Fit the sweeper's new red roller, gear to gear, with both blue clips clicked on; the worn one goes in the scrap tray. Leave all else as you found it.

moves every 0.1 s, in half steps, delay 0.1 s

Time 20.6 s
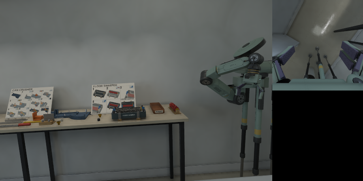C508 R676563531478597492443494582120e638534603

hold
B500502499
B501506496
B503513491
B504520487
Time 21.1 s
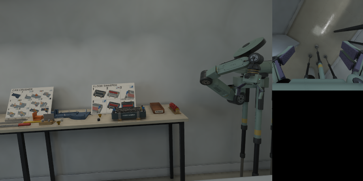C508 R675562531478597492444494583120e638534603

B505526483
B506530480
B507535476
B508538474
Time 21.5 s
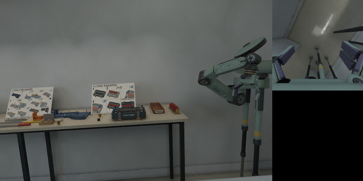C508 R667562525478597493448494585120e633534600

B508541473
B509542472
B509543471
B509542472
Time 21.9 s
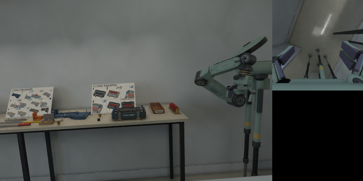C508 R652563517477597495455494589120e625534594

B508541473
B508538474
B507533477
B506529480
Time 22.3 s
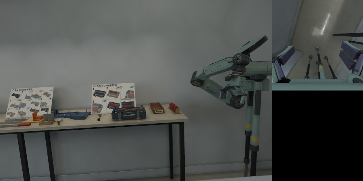C508 R638563511477597497462494592120e616534590

B505524484
B504519488
B502512492
B501506496
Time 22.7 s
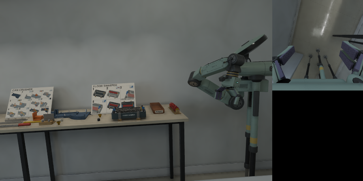C508 R629563508477597498466494594120e611534587

hold
B500501499
hold
B500503498
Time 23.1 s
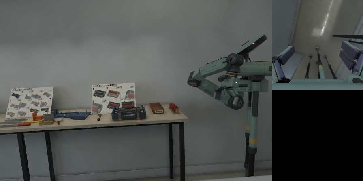C508 R628562508477597498467494594120e610534587

B501504497
B501506496
B501506496
B501507496
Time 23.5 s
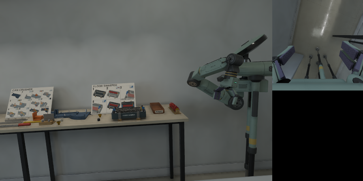C508 R627563507477597498468494594120e609534587

B502508495
B502508495
B502508494
B502509494
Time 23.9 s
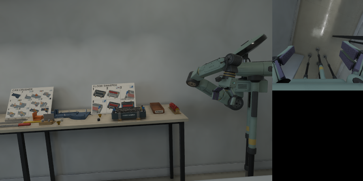C508 R624563506477597498469494595120e608534586

B502510493
B502510493
B502511493
B502511493
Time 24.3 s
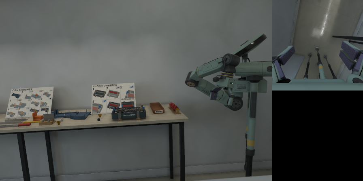C508 R620563505477597499471494596120e605534586

B502511493
B502511493
B502511493
B502511492
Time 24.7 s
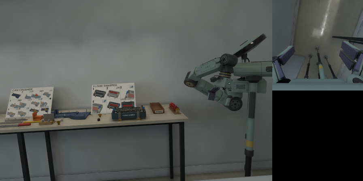C508 R616562504477597499473494596120e603534584

B502511492
B502510493
B502510494
B502510494
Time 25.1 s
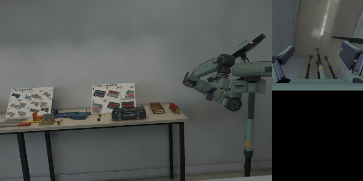C508 R612563503477597500475494597120e601534584

B501510493
B501509494
B501508494
B502507495
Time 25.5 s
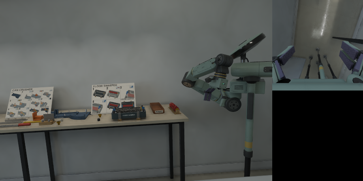C508 R608562502477597500477494597120e599534583

B502507495
B501506496
B501505497
B501504498
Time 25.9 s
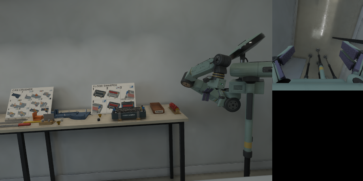C508 R606563501477597501478494597120e597534583

B501504498
hold
B500501499
hold
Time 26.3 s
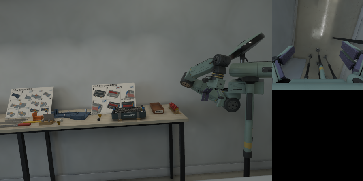C508 R605563501477597501478494597120e596534582

hold
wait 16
B501501499
B505507497
B513516492
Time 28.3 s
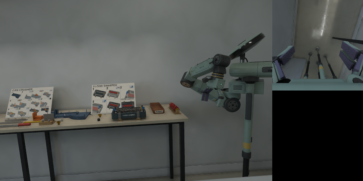C508 R604562501477597501479494597120e596534582

B521525487
B526532483
B528535482
B528534482
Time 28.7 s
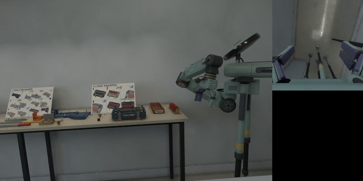C508 R592563502477597501482494598120e586534583

B525530485
B520524488
B512514493
B504505497
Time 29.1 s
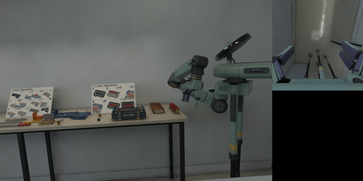C508 R574563503477597503486494599120e572534585

B500502498
B499504496
B500509493
B501513491
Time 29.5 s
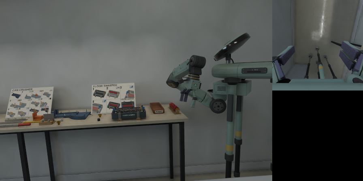C508 R572562503477597503487494599120e570534585

B502517488
B503520486
B503524483
B503526481
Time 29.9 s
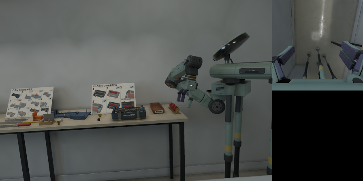C508 R566562503477597503490494599120e567534584

B503529479
B504532477
B504534475
B504536473
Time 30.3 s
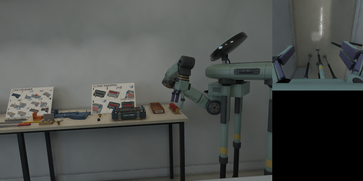C508 R555562502477597505496494600120e561534583

B504538472
B505540471
B506542469
B506544468
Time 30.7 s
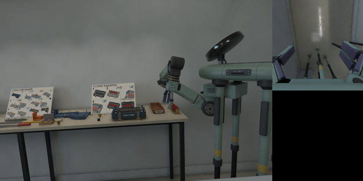C508 R541562502478597507504494600120e554534583

B505545467
B505546466
B506547465
B506546466
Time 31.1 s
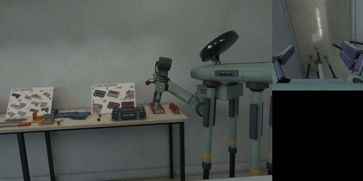C508 R525562504478597509514494599120e545534583

B506547466
B506547466
B506546466
B505545467
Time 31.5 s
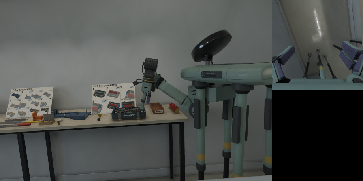C508 R507562507480597511524494597120e535534584

B505545467
B505544468
B505542469
B505541470
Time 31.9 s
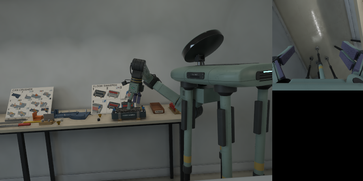C508 R491563512481597513533494594120e527534585

B505539471
B505536474
B504535475
B503532476
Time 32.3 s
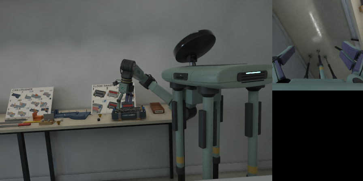C508 R478563517482597514541494591120e519534588

B503529479
B503526481
B503524483
B502520485
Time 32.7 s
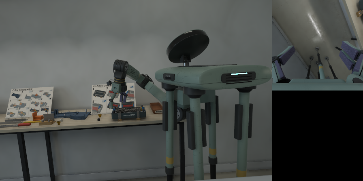C508 R468562522483597515546494588120e513534590

B502516488
B501513490
B501510493
B501506496
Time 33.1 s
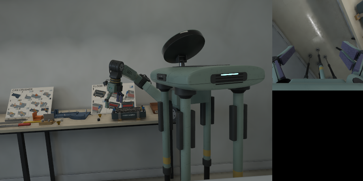C508 R462563525483597516550494587120e510534591

hold
hold
hold
hold
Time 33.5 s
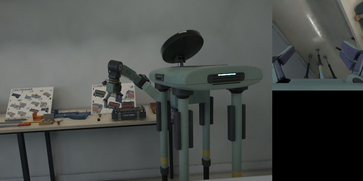C508 R461563526484597516550494586120e509534591

hold
R487496512502508518460
R473490526503516537460
R461486541505522555460
R454484549505526566460
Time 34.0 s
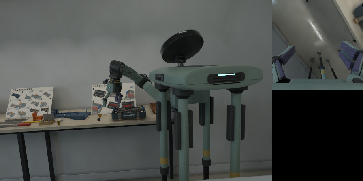C508 R458562528472594519555500583115e512534594

R448480559507528573460e543514544
R448476564507528577460e535524543
R448474566509524578464e535524539
R447474572512522581500e524538539
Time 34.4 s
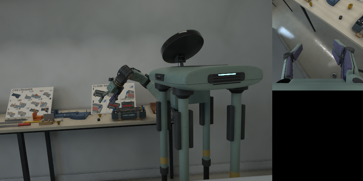C508 R448558540436570531564527572081e521536602

R451472574514518578500e520544537
R457474574516512572500e526542538
R461472575517504568500e532562546
R467474575517496562500e544572553
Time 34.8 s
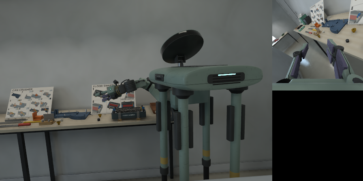C508 R438552555414523545550553568054e527544610

R473480577519486552500
R483484575522480543500
R497488571525472531500
R511496566528468517500
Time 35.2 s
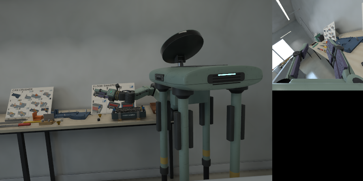C508 R432547570409484538523558578054e540558621

R529506560532466501500e664532519
R545516557534464489500e680508497
R563524555535466475500e688480472
R578532555532470465500e679452445
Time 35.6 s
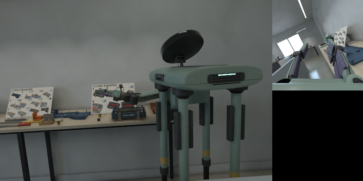C508 R437548582404475511500540592054e572565625

R590540555530476460500e664426421
R602546559527482457500
R608548560525486452500
R612550559521490450500
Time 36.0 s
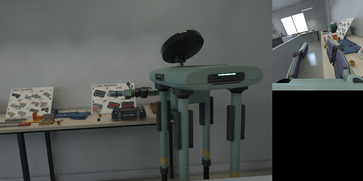C508 R455556594400501491491521597054e606552610

R614546560518494451500e569426389
R615544558516496452500e555458412
R610538559512496456500e544488440
R603532556511498459500e535510464
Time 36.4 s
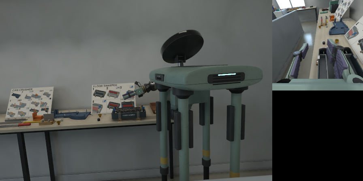C508 R479566605407536488491510599054e623538588

R597530554510500461500e529520479
R590530551511500464500e522524491
R582534548510502463500e516528502
R576536543510504463500e509530510
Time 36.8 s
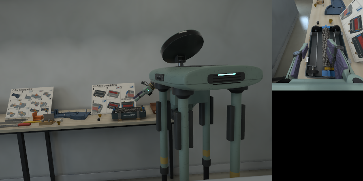C508 R500573616421561491492505600054e630542582

R561534536507504469500e505530515
R547528528505504474500e499526519
R526518516504502484500e497514514
Re495502509
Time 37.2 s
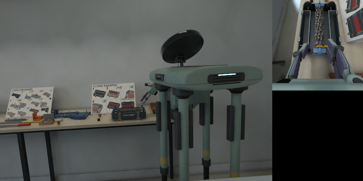C508 R514580623436577497496501600054e632549584

R497498501501500498500
R497498501
R497504501500500500466
R497522503
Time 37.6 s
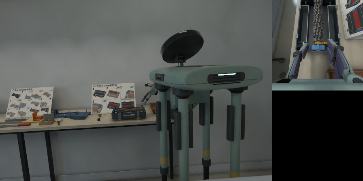C508 R515581624439579498496500600054e631549585

R495542502
R497544503
R498536499
R500518500
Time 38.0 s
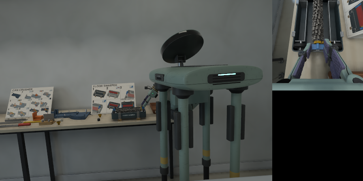C508 R514588625439579497496500600030e632552586

hold
hold
R500500500500500500480
hold
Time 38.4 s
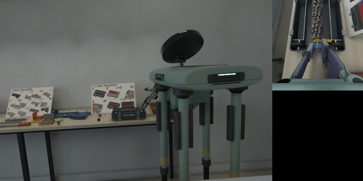C508 R514590625439579498496500600020e632553586

hold
hold
hold
hold
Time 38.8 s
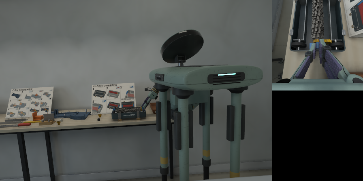C508 R514590625439579498496500600007e632553586

hold
hold
R500488500
R500474500
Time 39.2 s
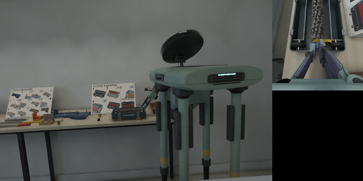C508 R514590625439579498496500600007e632553586

R500456500
R503452499
R508446496
R521448491
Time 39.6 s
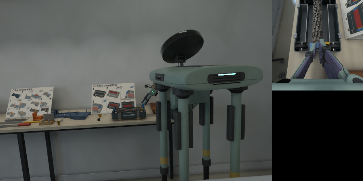C508 R515581625439579498496500600007e631550586

R547486483
R567534476
R564572477
R545592483e539550459
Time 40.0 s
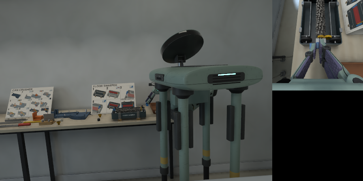C508 R525582621438579498496500600007e637553579

R520594493
R508584496
R503562499
R502540501
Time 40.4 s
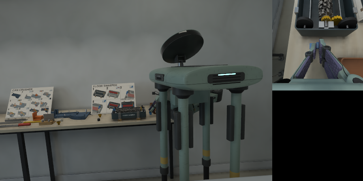C508 R529600619439579497496500600007e643563574

R500518500
hold
hold
hold
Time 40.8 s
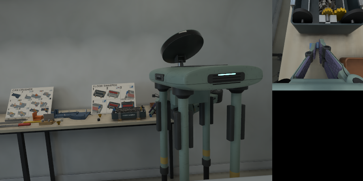C508 R529603619439579498496500600007e643565574

R500500500500500500513
hold
hold
hold
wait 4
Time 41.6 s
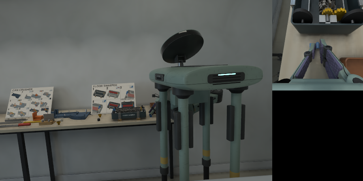C508 R529603619439579498496500600015e643564574

hold
hold
R500488500
R497466501
R491442501499500497500
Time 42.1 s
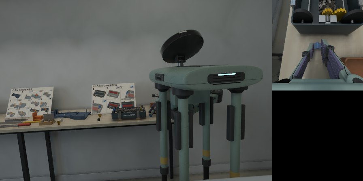C508 R529602619439579498496500600020e643564574

R483426500500500496500
R468420501500500494534
R454426502502500490500
R439442503500500487500e440450563
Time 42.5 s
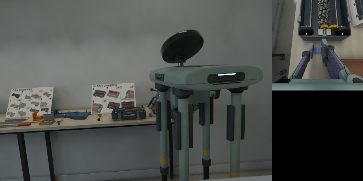C508 R526588620441581498496500600020e639556577

R426458502500500483500e426478590
R411474503501500481500e406492608
R396488504500500477500e380492615
R390498504501500475500e362498611
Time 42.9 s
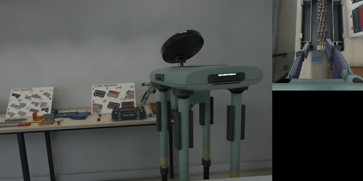C508 R510579620451587498496500600048e623548594

R383502503502500473500e342502601
R379504504504500474500e330502584
R379506504504500474500e328500559
R379506504502500473500e328496536
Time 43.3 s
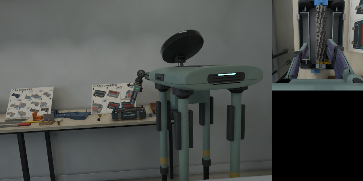C508 R487579621469595498496501600054e592548615

R379506504502500473500e329484511
R382506503504500474500e331478490
R383506503503500475500
R402510504503500480500
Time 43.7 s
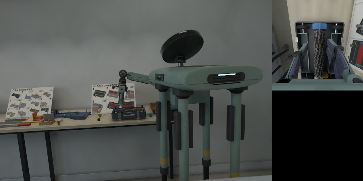C508 R462580622489599499496501600054e555545619

R432518504503500486500
R466518504503500493500
hold
R497504501
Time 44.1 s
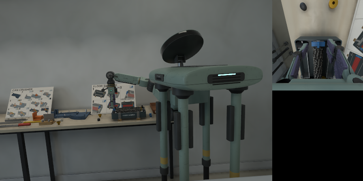C508 R447582622500600500496500600054e533545614

hold
hold
R501520503500500500466
R501536503
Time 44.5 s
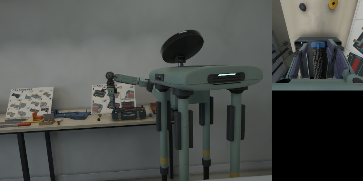C508 R446583622500600500496500600054e533545614

R501540503
R502528501
R500516500
hold
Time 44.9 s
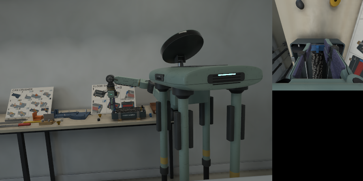C508 R447590622500600500496500600032e534548615

hold
R500500500499500502480
hold
R502500501500500500500
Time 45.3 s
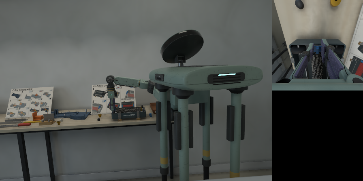C508 R447590622500600500496500600020e535549616

hold
R500498500
hold
hold
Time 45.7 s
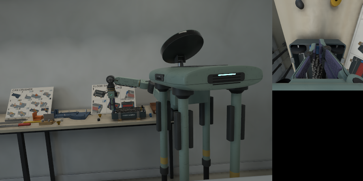C508 R447591622500600500496500600007e535549616

hold
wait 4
R500484500
R502472501
R502454501
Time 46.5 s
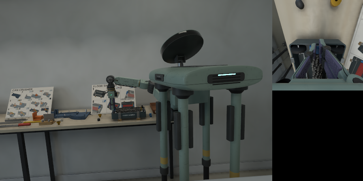C508 R447589622500600500496500600007e535549616

R496456499
R479456492
R460460481
R440488471
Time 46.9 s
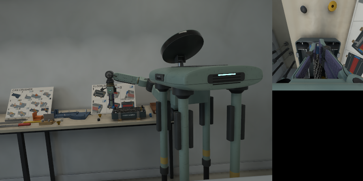C508 R444580621500600499496501600007e532545613

R430524470
R446566478
R474590488
R494594498
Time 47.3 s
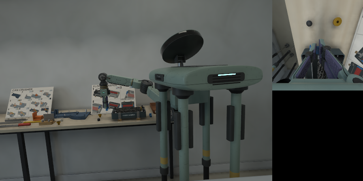C508 R433587616501600500496500600007e520547608

R500586500
R500560500
R501538498
R500518500
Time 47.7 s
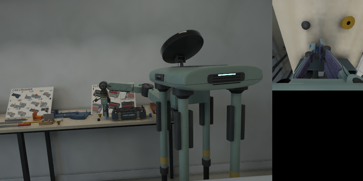C508 R432602616500600500496500600007e521554612

hold
hold
hold
R500498500500500500513
hold
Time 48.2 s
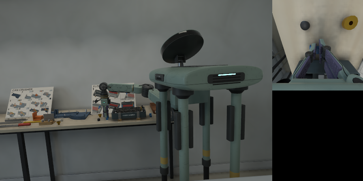C508 R432604616500600500496500600007e522556613

hold
hold
hold
hold
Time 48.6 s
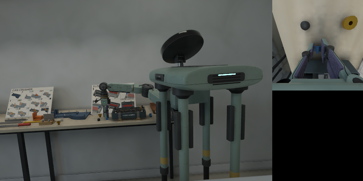C508 R432604616500600500496500600020e522555612

R500486500
R500462500
R502428501
R506402500499500502500
R521400501500500504536
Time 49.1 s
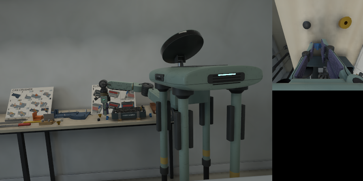C508 R432596616500600500496500600020e521552611

R543420505500500511500
R572450514500500517500
R600480518499500525500
R618498521498500533500
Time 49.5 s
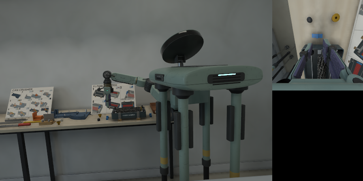C508 R441579617492600500496500600033e532544612

R626508522496500544500
R625510521496500552500
R623510518495500560500e720618506
R608512515496500556500
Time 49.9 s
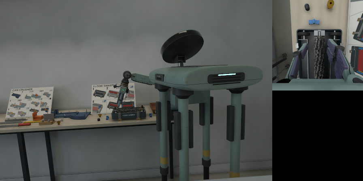C508 R465580621464593500496499600056e573552621

R577518512497498542500
R538518506498498523500
R514512503
hold
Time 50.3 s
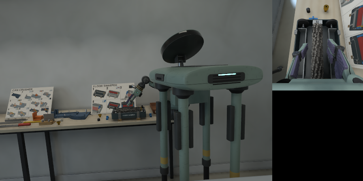C508 R482583624437578498496499600056e602573618

hold
hold
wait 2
R501502498
hold
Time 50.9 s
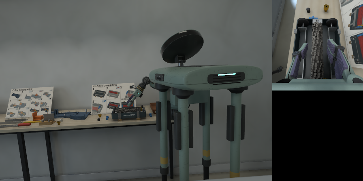C508 R482583624437577497496500600056e602574618

hold
hold
R500518500
R498536499
R500546500
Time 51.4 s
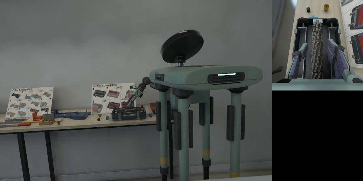C508 R482584624437578497496500600056e603575618

R500544500
R500536500
R500528500
hold
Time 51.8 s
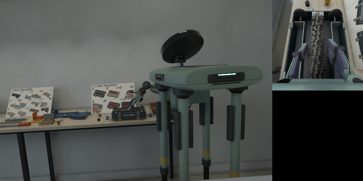C508 R482593624437577497496500600056e604580617

R500504500
hold
R500500500500502500460
R500500500500502500460
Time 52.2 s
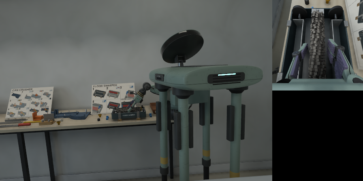C508 R482595624437577498496500600056e604581617

R500500500500500500460
R500500500500498500460
R500500500500500500460
R500500500500500500490
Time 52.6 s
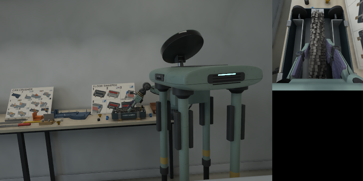C508 R482595624437577498496500600043e604581617

R500500500500500500490
R500500500500500500490
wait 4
R500476500
R500448500
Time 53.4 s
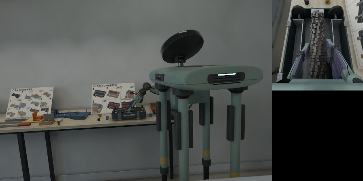C508 R482595624437578498496500600043e605581617

R500414500
R504396501500502500500
R515396501500508500500
R525412503500518500500
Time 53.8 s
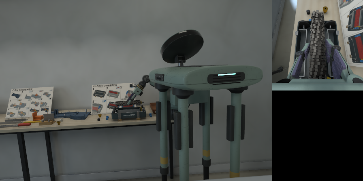C508 R483577624437578499498500600043e602571617

R540434507499530502500
R559454509499542502500
R577480512500554500500
R588500516500562500500
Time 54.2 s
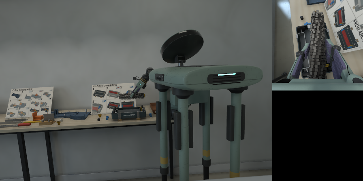C508 R492564625438577514522500598043e608561612

R595512527500566500500e573472429
R594516540498568499500e561474433
R591516553498566499500
R588516567501562498500
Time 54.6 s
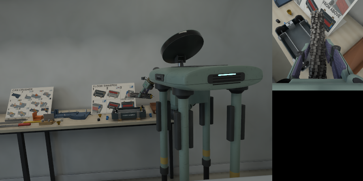C508 R512567632451577540564501576043e623554598

R582514582501558498500
R576514593500556500500
R572512599500554500500e497488497
R573514602501554498500e489508519
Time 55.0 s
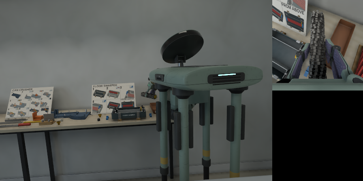C508 R528570649472578556590501544043e628549589

R567524594501550498500e487510523
R556536583502542501500
R544552564502534501500
R530568545501524498500
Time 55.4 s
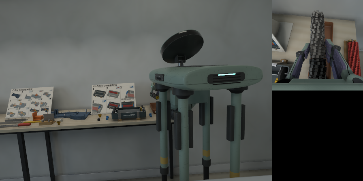C508 R542576668492578563599501512043e626550592

R516570525501514498500
R505558510
R499534502
hold
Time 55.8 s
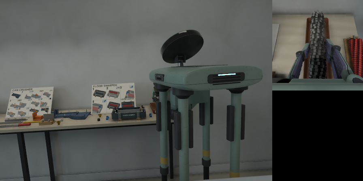C508 R545589672498577563600500503043e626554594

hold
hold
R500520500
R502542501
R503556499500498500500
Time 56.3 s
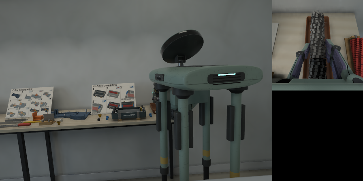C508 R545591672498577563600500503043e627555594

R501556498
R499546497
R500530500
R500514500
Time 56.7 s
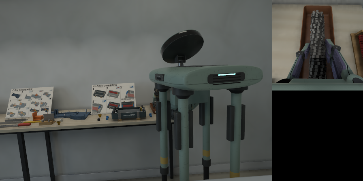C508 R545602672497577563600500504043e628560595

hold
hold
hold
R500498500500500500510
R500498500500500500508
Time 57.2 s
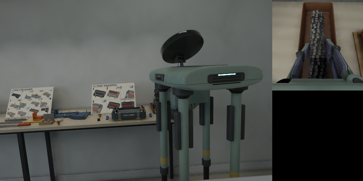C508 R545604672497578563600500504043e628561595

hold
hold
R500488500
R500464500
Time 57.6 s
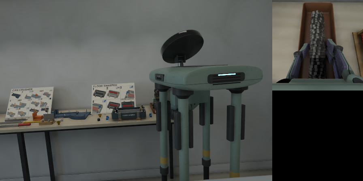C508 R545603672497578563600500504051e628561595

R503434499
R510410497
R529414490500500500509
R558440481
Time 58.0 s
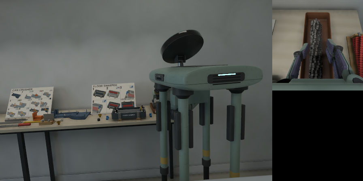C508 R546592672497578563600500504051e628556594

R588474471
R607496465
R617508461498502499500
R620512459
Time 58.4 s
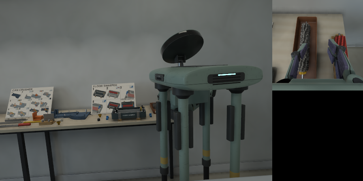C508 R562584667497577563600500504060e638557580

R598514466
R569522477
R534520489
R514512497
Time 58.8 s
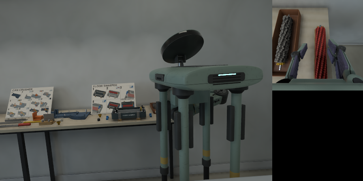C508 R582587660498578563600500504060e648565563

hold
hold
hold
R499520502500500500495
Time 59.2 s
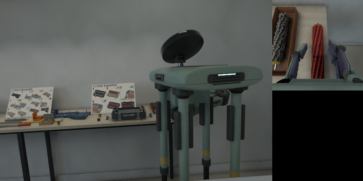C508 R584588659498578563600500504060e648566561

R500540504
R500554504
R501552503
R501542498
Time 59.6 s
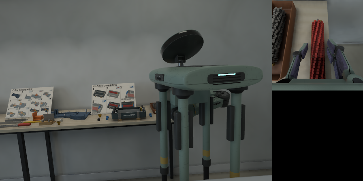C508 R584596660498578563600500504055e649570561

R501530498
R500516500
hold
hold
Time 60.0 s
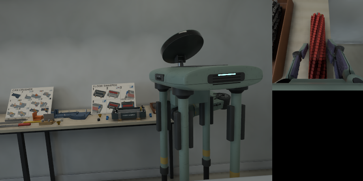C508 R584602660498578563600500504055e650573561

R500500500498500499460
R500500500498500499460
R500500500500500500460
R500500500500500500460
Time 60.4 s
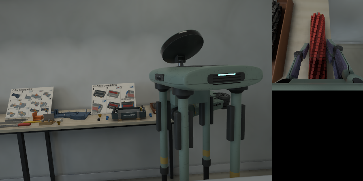C508 R584602660498578562600500504047e649573561

R500500500499500502460
R500500500500500500490
R500500500500500500490
R500500500500500500490
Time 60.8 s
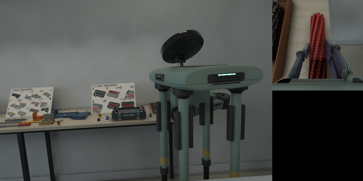C508 R584602660498578562600500503042e649573561

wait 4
R500474500
R500444500
R500406500
R493390497500496500500
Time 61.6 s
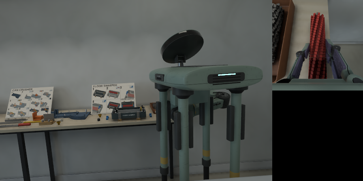C508 R584596660498578562600500504042e649570561

R467402490500486500500
R439430481500474500500
R408462472502462501500
R384482463502450501500
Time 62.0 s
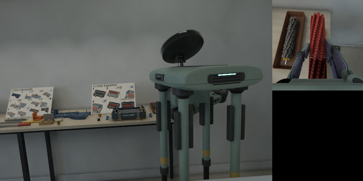C508 R578577658492579561599500513042e646561564

R375494457500446500500
R375496457499446502500
R374496459499446502500
R375496457500446500500
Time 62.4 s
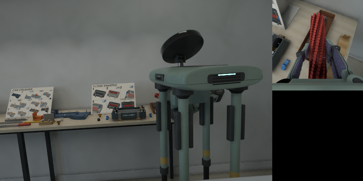C508 R553575649470578555588500548042e643562574

R371494456500444500500
R373494457499446502500
R373494457499446502500e438510586
R375494457499446502500
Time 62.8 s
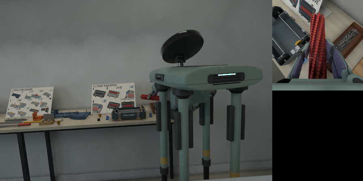C508 R527573640452578539563500578042e634563589

R374494455500444500500
R376494456500446500500
R374494455499446502500
R379500459499448502500
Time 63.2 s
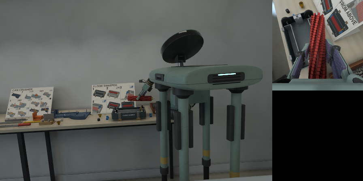C508 R501572631441579518529500596042e617563606

R406524467501458503500
R436550476501472503500
R470564489
R491562496500496500500
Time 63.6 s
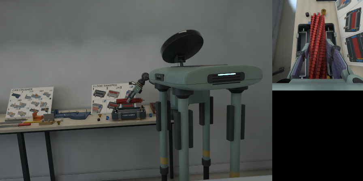C508 R480577624438578499498500600042e600566617

R502540501
hold
hold
hold
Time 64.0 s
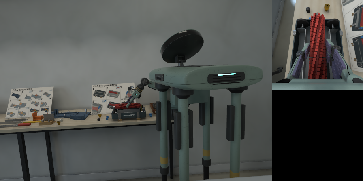C508 R479586623438578497496500600042e601571618

hold
R502512501
R502526501
R502530501
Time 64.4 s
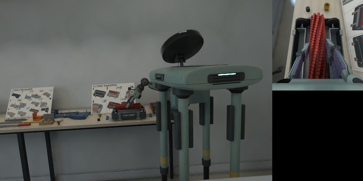C508 R479587624438578497496500600042e601571618

R500524500
R501518498
R500518500
R502520501
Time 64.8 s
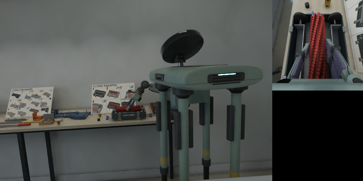C508 R479592623438578497496500600042e602574618

R500518500
R500512500
R500504500
hold
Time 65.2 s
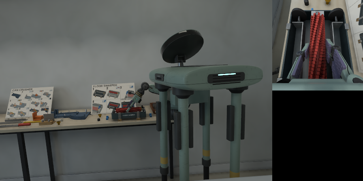C508 R479595624438578497496500600042e603576618

hold
R500500500500500500510
R500500500500500500509
hold
hold
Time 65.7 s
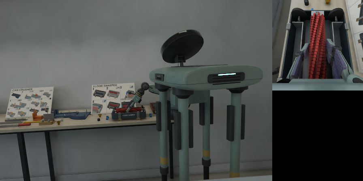C508 R479595624438578497496500600050e603576618

hold
hold
R500486500
R500464500
R500432500
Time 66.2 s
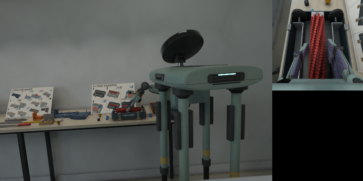C508 R479593624438578497496500600052e603576618

R498406499
R482404497500500496503
R462422494501500492500
R436462489501500485500
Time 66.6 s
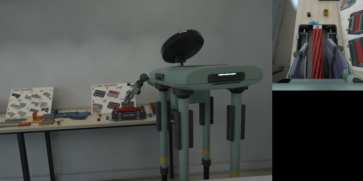C508 R477575623439580497496500600054e598566618

R409494485500500477500
R391518483501500468500e353438511
R385530482502500460500e326456503
R389534482503500452500e301476489
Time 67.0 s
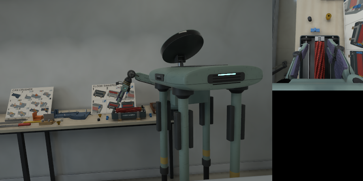C508 R458575620455589497496501600054e575552621

R391538483503500446500
R406548484504502448500
R426562487505500459500
R452572491504500472500
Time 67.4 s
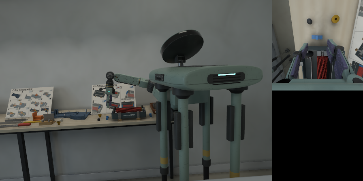C508 R437583617490600499496501600054e534547615

R475572497
R491552501501500496500
R499526502
R500508500500500500500
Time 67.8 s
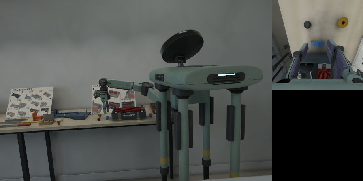C508 R432596616500600500496500600055e521552611

hold
hold
R500518500500502500466
R500536500500504500500
R500540500
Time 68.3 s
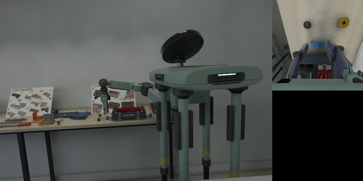C508 R432597616500600500497500600054e521553611

R500530500
R500516500
hold
hold
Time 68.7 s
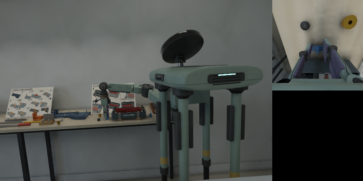C508 R432604616500600500498500600027e522556613

R500500500500500500480
hold
R500500500
hold
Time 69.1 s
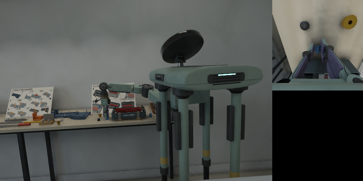C508 R432604616500600500498500600015e522556613

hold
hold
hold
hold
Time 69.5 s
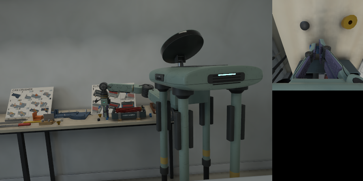C508 R432604616500600500498500600007e522556613

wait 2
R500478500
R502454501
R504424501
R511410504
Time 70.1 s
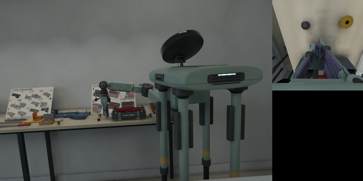C508 R432599616500600500498500600007e521554612

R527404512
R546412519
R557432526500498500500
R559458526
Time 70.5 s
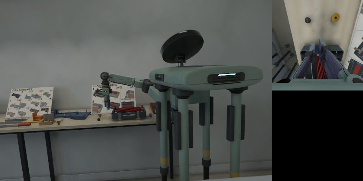C508 R438580618499600500498500600008e524545609

R540508517
R520552510
R505564504
R502550501
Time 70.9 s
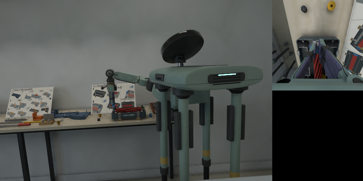C508 R447580622500600500497500600007e533545613

R501524498
hold
hold
hold
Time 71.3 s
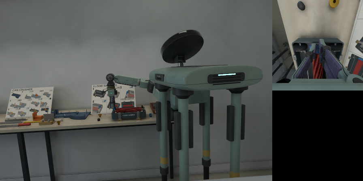C508 R447586622500600500497500600007e534547615

R500502500
R499506502
R499512502501498498500
R500512500
R500512500
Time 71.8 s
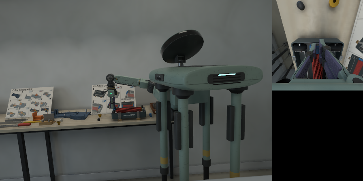C508 R447588622500600500496500600007e534548615

R500512500
R500512500
R500512500
R500512500
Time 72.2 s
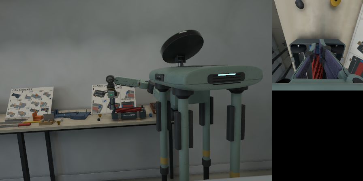C508 R447590622501600500496500600007e534549616

R500518500
R500522500
R500528500
R499530502
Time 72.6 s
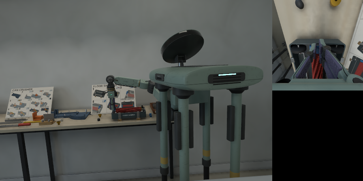C508 R447590622500600501496499600007e534549616

R499502502
hold
hold
hold
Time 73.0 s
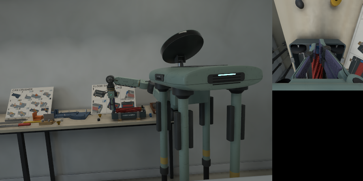C508 R447590622501600500496500600007e534549616

hold
hold
R500500500
hold
R500498500
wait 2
R500498500499500502513
hold
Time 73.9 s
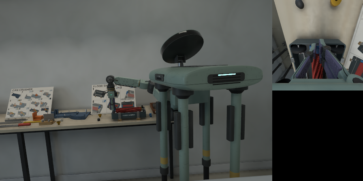C508 R447590622501600500496500600007e534549616

hold
hold
hold
hold
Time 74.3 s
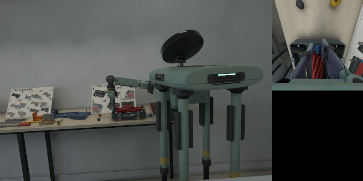C508 R447590622500600500496500600020e535549616

R502490501
R504468500
R515448499500500504534
R535440498501500509500
R565448499501502513500
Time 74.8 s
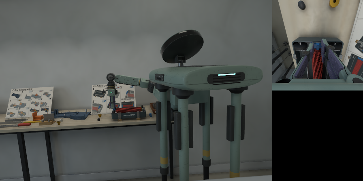C508 R448584622499600500496500600021e536546615

R589470497499500519500
R608488498497500525500
R618500497496500526500
R624504495498500527500
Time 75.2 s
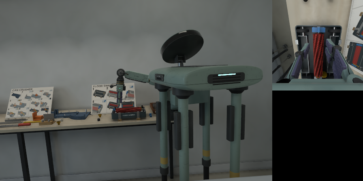C508 R464577622485599500496499600051e559545619

R620504494498500527500
R624504495496500528500e659576481
R622504494496500528500e646590469
R624506495496500526500
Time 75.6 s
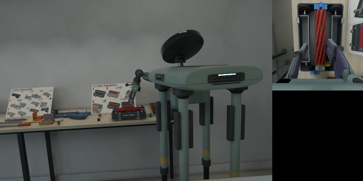C508 R490577621466594500496499600054e594555617

R624504495498498527500
R617512497497498525500
R599526497498500523500
R581544496497500518500
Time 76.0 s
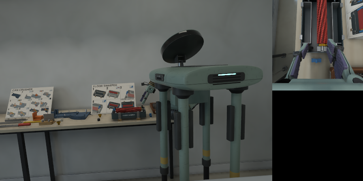C508 R515579620448585499496499600054e621576606

R558562498498498512500
R539572500497498507500
R519566501
R509546499
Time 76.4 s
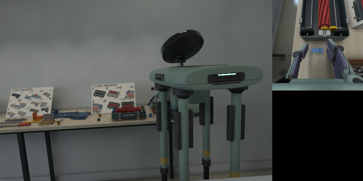C508 R528590619438579498496500600054e632597593

R503522499
hold
hold
R499518502500500500466
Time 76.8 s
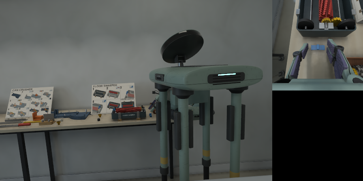C508 R529596619438579498496500600054e633602590

R499534502
R499538502
R500528500
R500514500
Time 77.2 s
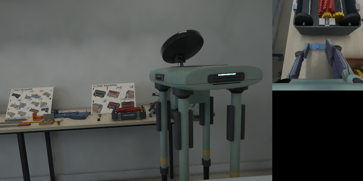C508 R529601619438579497496500600042e633606589

R500504500
hold
R500500500501500498480
hold
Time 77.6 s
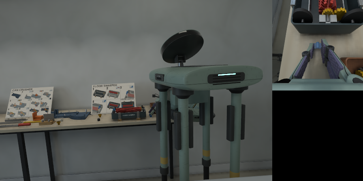C508 R529603619438579498496500600020e633607588

hold
hold
hold
hold
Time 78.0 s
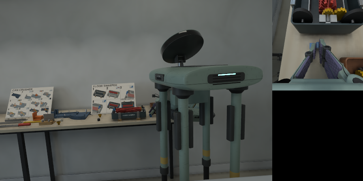C508 R529603619439579498496500600008e633607588

hold
hold
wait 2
R500480500
R500454500
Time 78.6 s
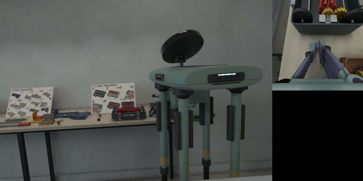C508 R529603619439579498496500600007e633607588

R496426500
R488410504
R470406512
R453412517
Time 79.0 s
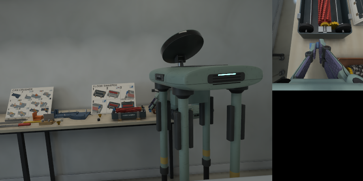C508 R528590620439579498496500600007e632596594

R441430521
R440458522
R455506517
R478550509
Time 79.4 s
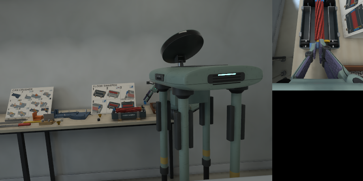C508 R517575624439580497496500600007e623581604

R495560502
R499548502
R500526500
hold
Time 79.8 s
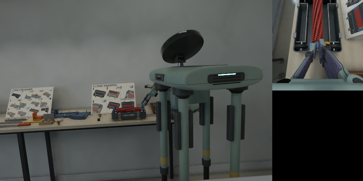C508 R514585625439579498496500600007e623587604

hold
hold
R502502501
R502508501
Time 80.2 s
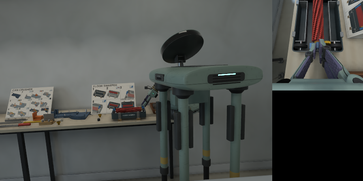C508 R514586625439579498496500600007e623588604

R502512501
R499512502
R499512502500502500500
R500512500
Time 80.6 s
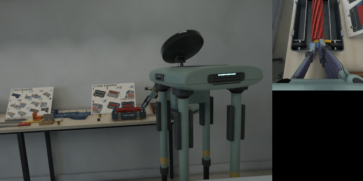C508 R515588625439579498496500600007e624590603

R501512498
R500512500
R500514500
R500520500
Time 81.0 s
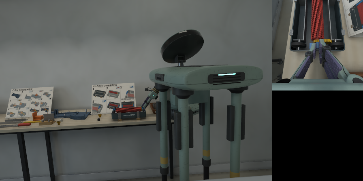C508 R515590625438578499497499600007e624591602

R500524500
R500526500
R499502502499500497500
hold
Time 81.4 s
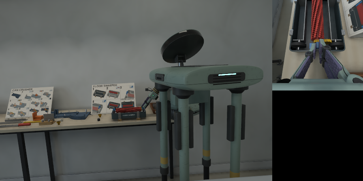C508 R515590625437577499497499600007e625593602

hold
hold
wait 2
R500500500499500497500
R500498500
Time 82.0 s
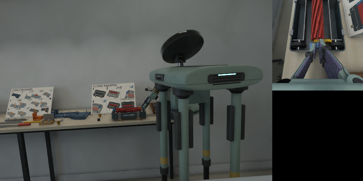C508 R514590625438578498497500600007e624592602

hold
hold
hold
R502498501501500498513
hold
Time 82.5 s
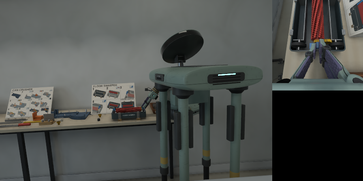C508 R514590625438579498497500600007e624591603

hold
hold
hold
hold
R498490499
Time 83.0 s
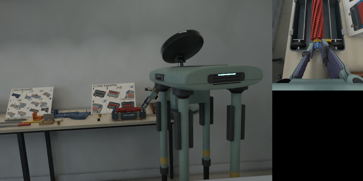C508 R515590625439579498497500600020e624591603

R498472499
R502450494500500500540
R507430486500500500540
R514418473500500500540
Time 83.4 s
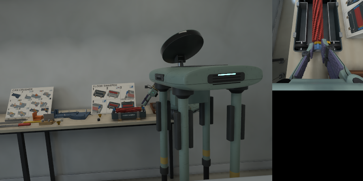C508 R515582624439579498497500600022e624587604

R522422457500500500540
R524436453500498500540
R519454460499498502532
R511470476
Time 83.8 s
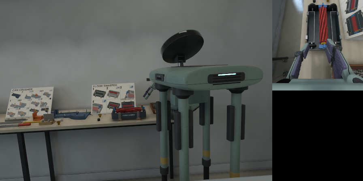C508 R519567616439579498497499600053e625577602

R506488489
hold
hold
hold
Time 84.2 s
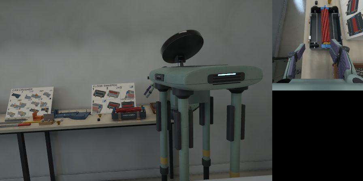C508 R520565614438579498496500600072e626575601

hold
hold
hold
hold
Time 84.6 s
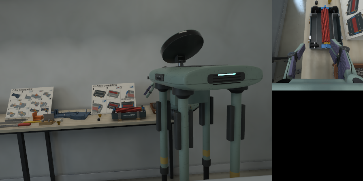C508 R520565614438579498496500600072e626575601

hold
hold
hold
hold
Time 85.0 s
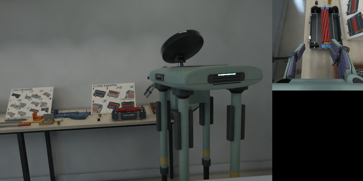C508 R520565614438579498496500600072e626575601

done
